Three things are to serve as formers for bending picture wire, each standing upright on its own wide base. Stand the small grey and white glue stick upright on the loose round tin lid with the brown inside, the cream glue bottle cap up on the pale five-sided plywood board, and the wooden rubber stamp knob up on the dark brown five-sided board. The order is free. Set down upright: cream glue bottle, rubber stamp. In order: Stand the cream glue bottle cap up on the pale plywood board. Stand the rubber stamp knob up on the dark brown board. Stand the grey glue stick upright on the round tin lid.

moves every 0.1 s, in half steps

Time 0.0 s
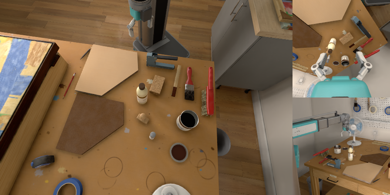C567 R496596354499600499581501558070e504547378

hold
R502500497496490502500
R503500490490474506500
R504498486484458511500
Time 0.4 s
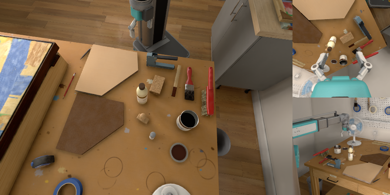C567 R496596352497600494573506568070e505547379

R505496480481444517500
R507492476479436523500
R506488474477430526500
R506486474480430530500
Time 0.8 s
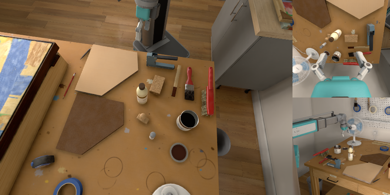C567 R497594347487596475530528591070e511547383

R506482474481430535500
R507478472482432538500
R506474474483434541500
R505472475485436545500
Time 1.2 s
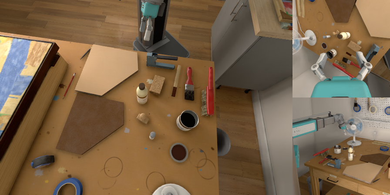C567 R499589341477586455473539588070e516547387

R506468474487438548500
R507466472488442551500
R509464473488442556500
R507462476491448555500
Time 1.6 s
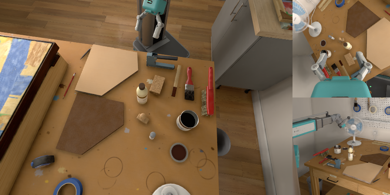C567 R500582335470571437426525563070e521547391

R506464478493456551500
R505468480492464544500
R504476486493472535500
R502484492497484521500
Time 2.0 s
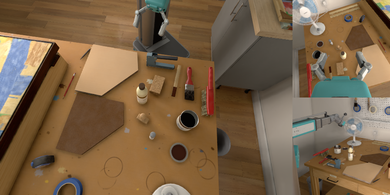C567 R501576332467559426409501542070e524547392

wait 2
R500498500500500500500
hold
R500502500
R500508500e500508500
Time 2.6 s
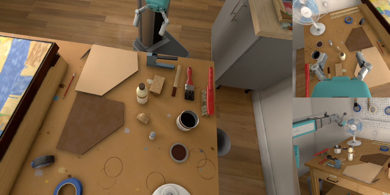C567 R501575331466558426409500541070e524547392

R500516500e500516500
R500526500e500526500
R500534500e500534500
R500542500e500540500
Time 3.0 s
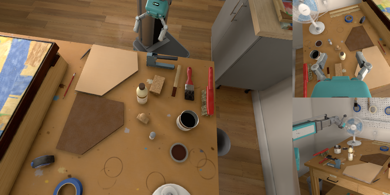C567 R501582331466558426409500541070e524552392

R500548500e501544498
R500554500e499544497
R500558500e499544495
R500556500e499544497
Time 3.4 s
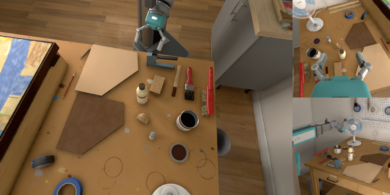C567 R501592331467560427409500541070e524562392

R500550500e500544500
R500552500e500544500
R500552500e500544500
R500552500e500544500
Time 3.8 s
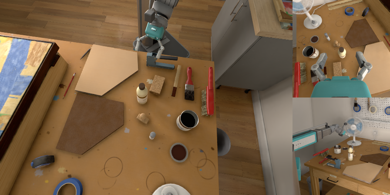C567 R501602331467560427409500541070e524572392

R500550500e500544500
R500550500e500544500
R500552500e500544500
R500552500e500544500
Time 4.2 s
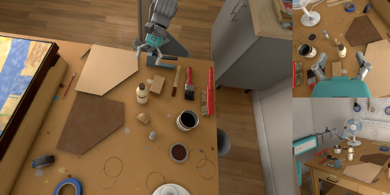C567 R501612331467559427409500541070e524582392

R500552500e500544500
R500552500e500544500
R500552500e500544500
R500550500e500544500
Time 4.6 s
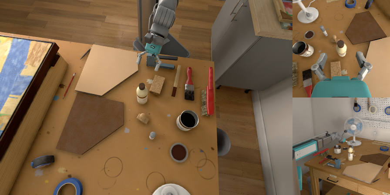C567 R501622331467559427409500541070e524592392

R500552500e500544500
R499550502e500544500
R500552500e500544500
R500550500e500544500
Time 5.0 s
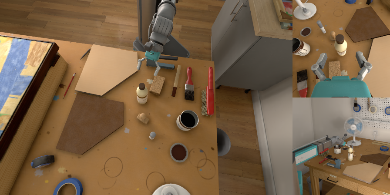C567 R501632331467559427409500541070e523602392

R500552500e501544498
R500552500e500544500
R500550500e500544500
R500548500e500544500
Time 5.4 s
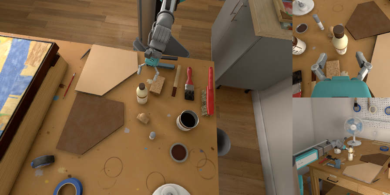C567 R501642331467559427409500541070e523612392

R500546500e502544501
R500538500e502542504
R502528501e502532504
R502518501e502518501
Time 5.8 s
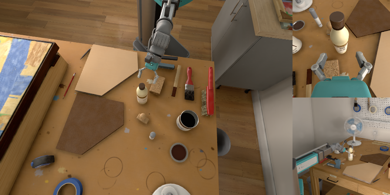C567 R501650331466558426409500541070e524621392

hold
hold
hold
hold
R492506481504500498500
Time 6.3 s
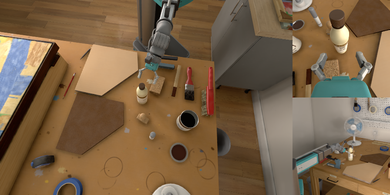C567 R501650331466558426409500541070e524622392

R485512463507500497500
R480514451509500496500
R480514448512500496500
R481512454509500496500
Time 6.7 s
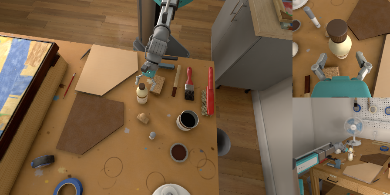C567 R498653322468564430409500541070e519622381

R487510464507500497475
R491506480504500498500
R496504491
hold
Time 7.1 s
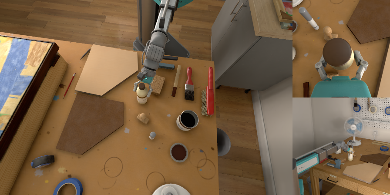C567 R495654317469567432409500541057e517622375

hold
hold
R500494500e498494499
R500480500e498480499
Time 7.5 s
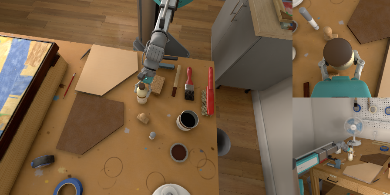C567 R496654316469566432409500541051e517622375

R499464502500500500490e500466500
R499456502e500458500
R500460500e500460500
R500472500e500474500
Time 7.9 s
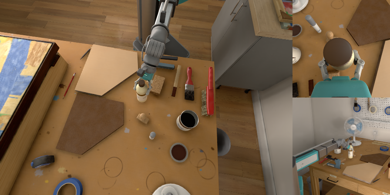C567 R495646316469567432409500541051e517614375

hold
hold
hold
hold
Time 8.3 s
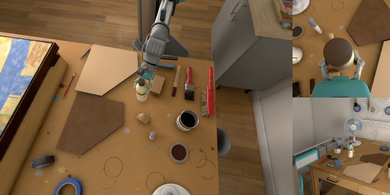C567 R495645316469566432409500541051e517612375

R485500517500502500500
R468500534500506500500
R450498552500508500500
R438498561500510500500
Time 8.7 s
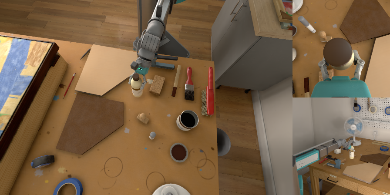C567 R487645325466566433411500545051e513612380

R428498569500512500500
R426498573502514501500
R426500573502514501500
R425500571500514500500
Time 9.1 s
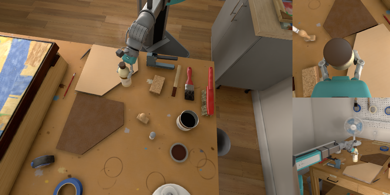C567 R471645340460567437416500554051e502612393

R425500571499516502500
R426500573499516502500
R426500573500514500500
R427498571500514500500
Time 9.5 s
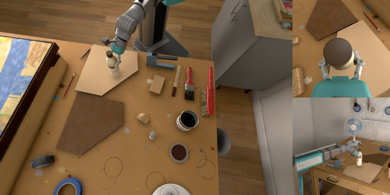C567 R455645356454566441422500562051e492612405

R432498567500514500500
R440500557500514500500
R452500546502512501500
R466500533502508501500
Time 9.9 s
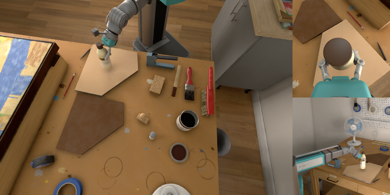C567 R443645368448567446428500569051e483612415

R483498518
hold
hold
hold
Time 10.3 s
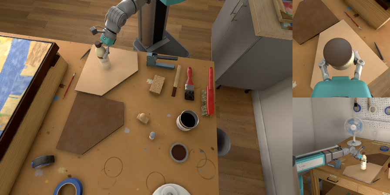C567 R442645369448566447428500570051e482612416

R502500501
R502510501e500510500
R500522500e500524500
R500532500e500534500
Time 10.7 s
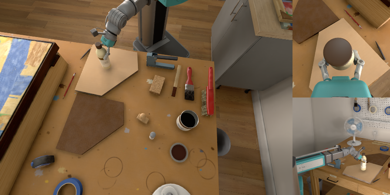C567 R442648369448567447428500570051e482615416

R500528500e500530500
Re500516500
hold
hold
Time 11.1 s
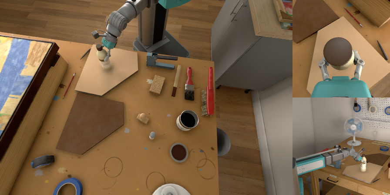C567 R442650369448566446428500570051e482618416

hold
R501504498501500498519
hold
hold
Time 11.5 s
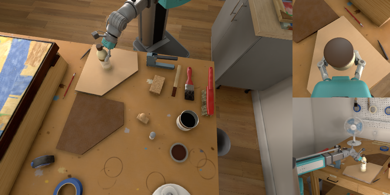C567 R442651369448567447428500570057e482618416

hold
hold
hold
R502500504499500502500
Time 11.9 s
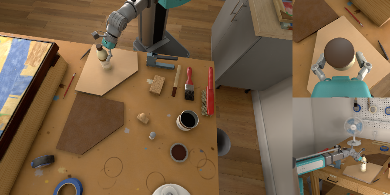C567 R442651369448567447428500570070e482618416

R514494515497500505500
R531488530494500506500
R552482542490500508500
R563480540489498510500
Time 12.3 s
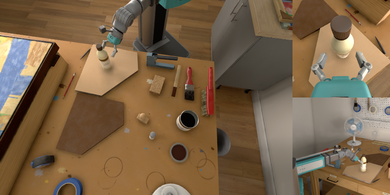C567 R450648376445561443428500570070e489618423

R568486496490492508500
R564492447495486504486
R556496417498486503500
R552496412497486501500
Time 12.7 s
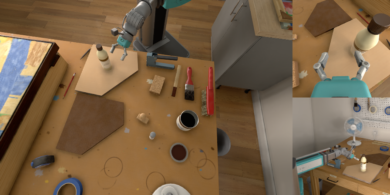C567 R463646364448557436422499563061e500618420

R553498411497486501500
R552498410497486501500
R552496410497486501500
R552496412497486501500
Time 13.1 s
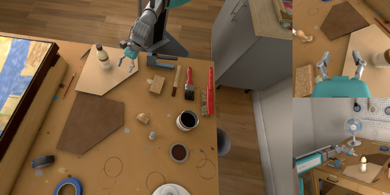C567 R475646345454556431416500555056e506618404

R552498412497486501500
R552498412497488501500
R552498412497488501500
R553496411499488502500
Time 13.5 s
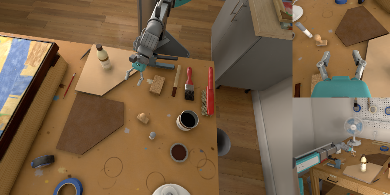C567 R486645326460554426412500547056e512619388

R551496411500490500500
R550496413498490499500
R547496421497490501500
R542498430497490501500
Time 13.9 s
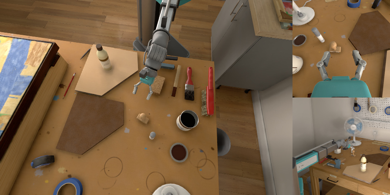C567 R496644307466554423409500541056e518618372

R534498443
R525498459497496501500
R512498479
R503500495500498500500
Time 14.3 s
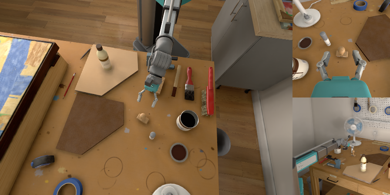C567 R501644300467553422408500538056e522619363

hold
hold
R500500500
R500508500e500510500
R500524500e500526500
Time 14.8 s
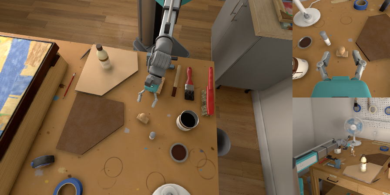C567 R501646300468553422407500538056e522619363

R500542500e500538500
R500554500e499546497
R500556500e499546497
R500554500e499544497
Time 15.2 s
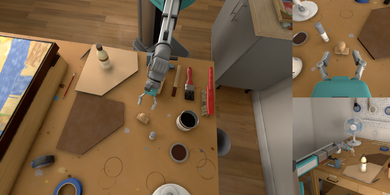C567 R501656300468554422407500538056e522628363

R500546500e500544500
R500530500e501536503
hold
hold
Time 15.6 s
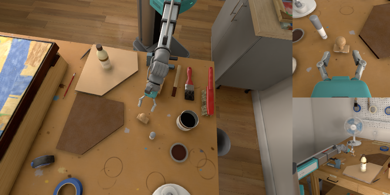C567 R501661300468553422407500538056e522636363

hold
hold
hold
R495506485504500498500
R490512471507500497500
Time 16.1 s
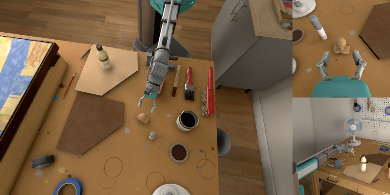C567 R500662298468555423407500538056e521635362

R486516461509500496500
R486516461510500494500
R486514466509500496500
R489512472508500498467
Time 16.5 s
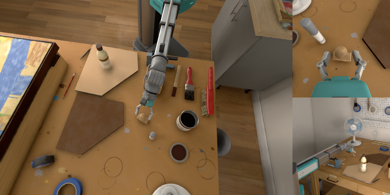C567 R497665290470561427407500538056e517635352

R495506485
R497502493
R498500499500500500500
hold
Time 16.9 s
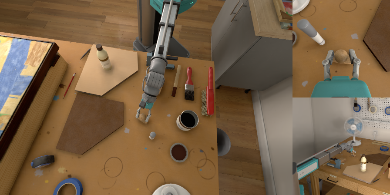C567 R496666289470562428407500538034e516635349

hold
R500500500
hold
hold
R500496500500500500490
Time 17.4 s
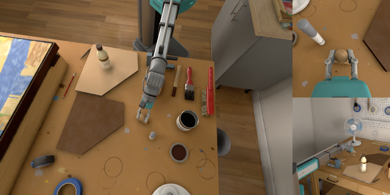C567 R496666289470562428407500538029e516635349

R500482500e500482500
R500466500e500466500
R500456500e500458500
R500460500e500462500
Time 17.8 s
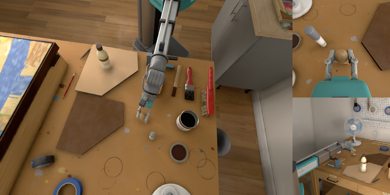C567 R496660289470562428407500538029e516629349

R500474500e500476500
hold
hold
hold
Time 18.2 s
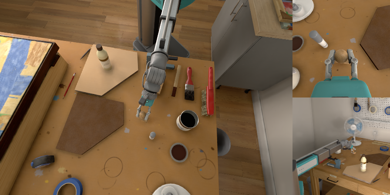C567 R496657289470562428407500538029e516626349

hold
R474500501500502500500
R446500500500506500500
R422500498500508500500
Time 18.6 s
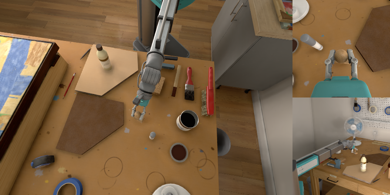C567 R489657289469562429409500540029e512626349

R409500497500510500500
R394500497500512500500
R390498497500512500500
R391498495500512500500
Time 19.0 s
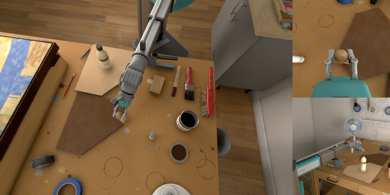C567 R466657288463562431412500548029e495626346

R393500496500512500500
R390500497500512500500
R392498498499512502500
R397498497499510502500
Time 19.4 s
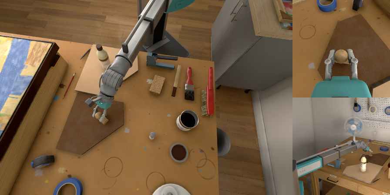C567 R442657288457562435417500555029e476626343

R410500498500510500500
R428500499500508500500
R447500499
R473498498500502500500
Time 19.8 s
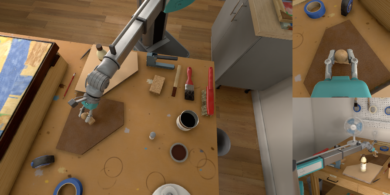C567 R428657287454562437419500559029e463626341

hold
hold
hold
R500500500
R500510500e500510500
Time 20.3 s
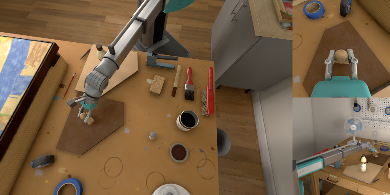C567 R428657287454562437419500559029e462626341

R499526502e502526501
R500536500e502538501
R500534500e502536501
R502520501e502522501
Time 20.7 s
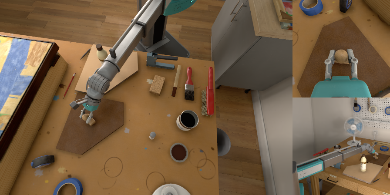C567 R428663287454562437419500559029e462633341

hold
R500502500
hold
hold
R498502499500500500527
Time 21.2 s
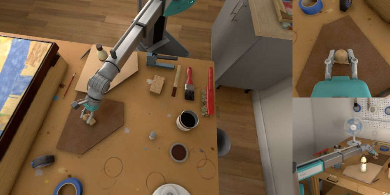C567 R428664288454562437419500559029e462633341

hold
hold
hold
hold
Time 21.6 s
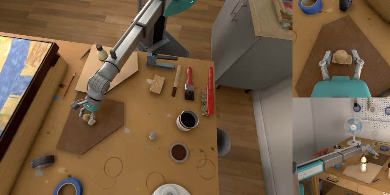C567 R428664287454562437419500559053e462633341

hold
R504498505
R515494521495500504500
R531486537491500507500
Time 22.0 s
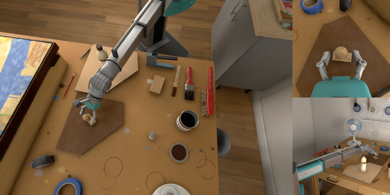C567 R430663290453560435419500559056e464634343

R556480547489498507500
R573478541489496507494
R591484515492492505500
R602494486496490502500
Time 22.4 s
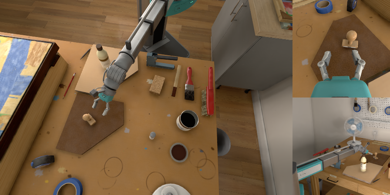C567 R447659296453553430417501556051e478633354

R604500471499488502500
R605498469499488502500
R605498469499486502500
R605500469500486500500
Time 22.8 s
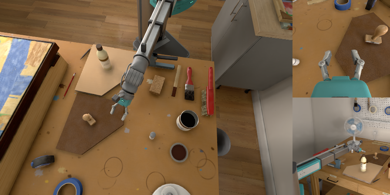C567 R470659289459553425412500547050e496633350

R604500471498488499500
R604498471498488499500
R605498469497486501500
R605498469499486502500
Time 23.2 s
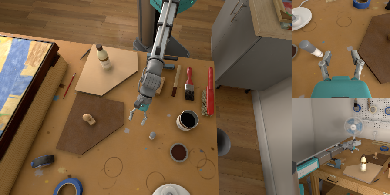C567 R493659282466552421408500539050e513634346

R595498473500488500500
R584498476500490500500
R568498480500492500500
R548500487498494499500
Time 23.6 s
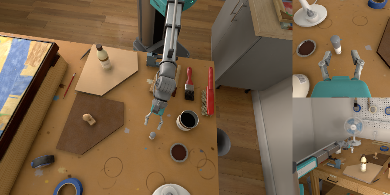C567 R510659277472552419406500533050e526633342

R523500493
hold
R500500500
hold
R500502500
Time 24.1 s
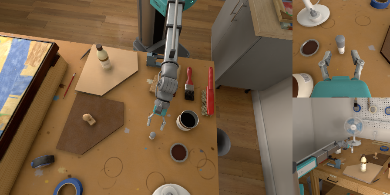C567 R511659277473552419405500532050e528633342

R500510500e499512502
R500522500e499522502
R500526500e500526500
R500520500e500520500
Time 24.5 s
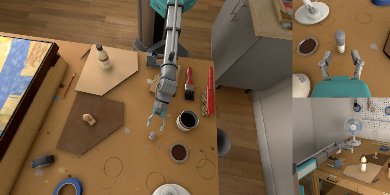C567 R511663277473551419405500532050e528637342

hold
hold
hold
R496504488504498500500
R492510474508498498500
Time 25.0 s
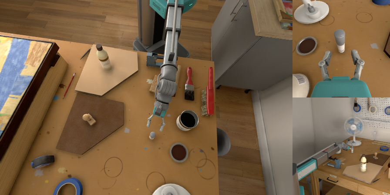C567 R511664276473552419405500532050e528638341

R489516463509500496500
R489516461511500497500
R490514466511500497500
R492510474508500498466
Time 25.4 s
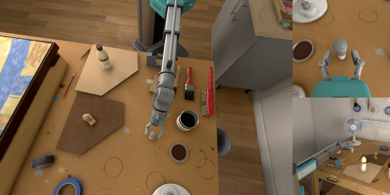C567 R509667268474559423405500531050e525638331

R495504485
R497502493
hold
hold
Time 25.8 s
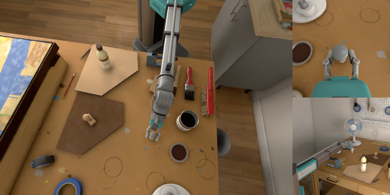C567 R508668266475560424405500531036e524638328

R500500500500500500500
hold
hold
hold
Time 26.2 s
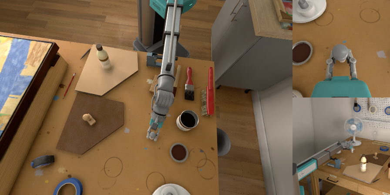C567 R508668266475560424405500531023e524638328

R500494500500500500490
R500482500e500482500
R500466500e500468500
R500458500e500458500
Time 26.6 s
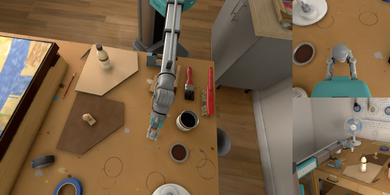C567 R508663266475560424405500531023e524635328

R500460500e500460500
R500472500e500474500
hold
hold
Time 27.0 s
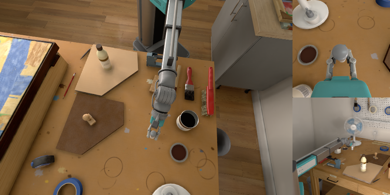C567 R508658266475560424405500531023e524629328

hold
hold
R510500494500508500500
R524500487500518500500
R536500479500528500500
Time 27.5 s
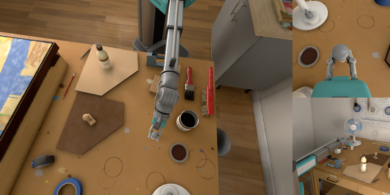C567 R510658265470561426407500537023e528629326

R543498475500534500500
R547498472500536500500
R549498473500538500500
R550498474500538500500
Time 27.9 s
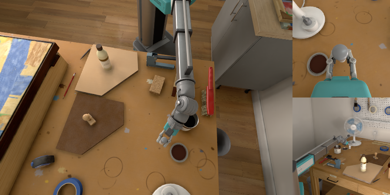C567 R520658259452560436420500560023e545629316

R550498474500538500500
R551500472500538500500
R550500471500538500500
R546500474500536500500
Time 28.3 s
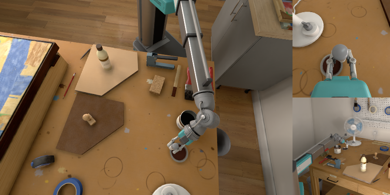C567 R531658253436560452440500580023e561629302

R541500478500532500500
R534498483500526500500
R526498488500518500500
R512500496500510500500
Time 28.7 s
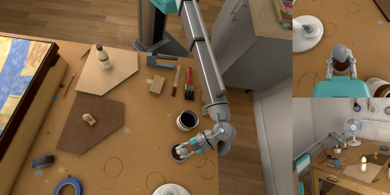C567 R539658249428560465457500590023e572629291

R503500499
hold
hold
R500504500
R500516500e500518500
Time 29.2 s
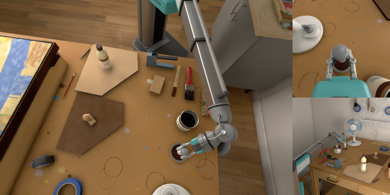C567 R539659249428560466458500591023e572629291

R500532500e500532500
R500540500e500540500
R500536500e500536500
R500520500e500522500
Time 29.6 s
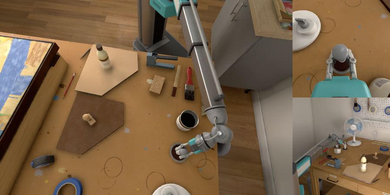C567 R539666249428560466458500591023e572637291

hold
hold
hold
R500502500500500500527
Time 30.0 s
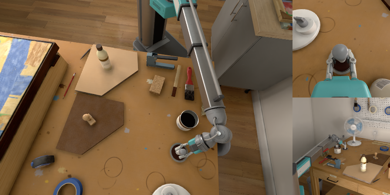C567 R539667249427560466458500591023e572637291

hold
hold
hold
hold
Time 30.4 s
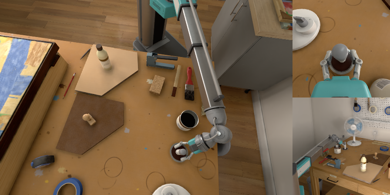C567 R539667249428560466458500591049e572637291

hold
hold
R510498506499500502500
R528492515497500505500
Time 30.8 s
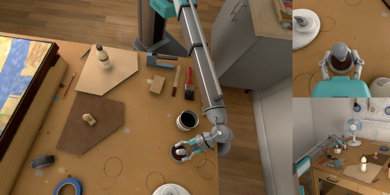C567 R540666249427559466458500591050e573637291

R548488524498500508500
R563486531497500510500
R569484532494500510500
R573482534494500510500
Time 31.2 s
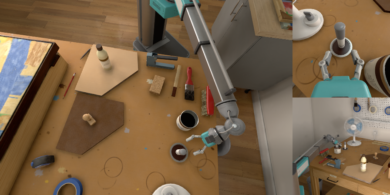C567 R554663256423553464458500591050e586637298

R565484532496500511500
R554486527497500510500
R532492517
R513498505
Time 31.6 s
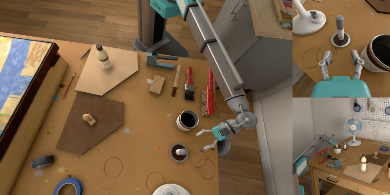C567 R564661260421548463458500591050e598637304

hold
hold
hold
hold
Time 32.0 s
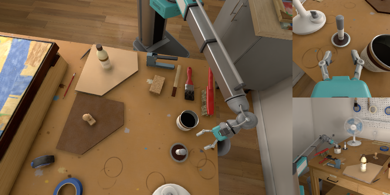C567 R564661260421548463458500591050e598637304

hold
hold
hold
hold
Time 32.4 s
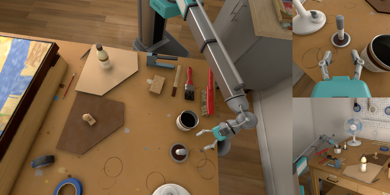C567 R564661260421548463458500591050e598637303

done
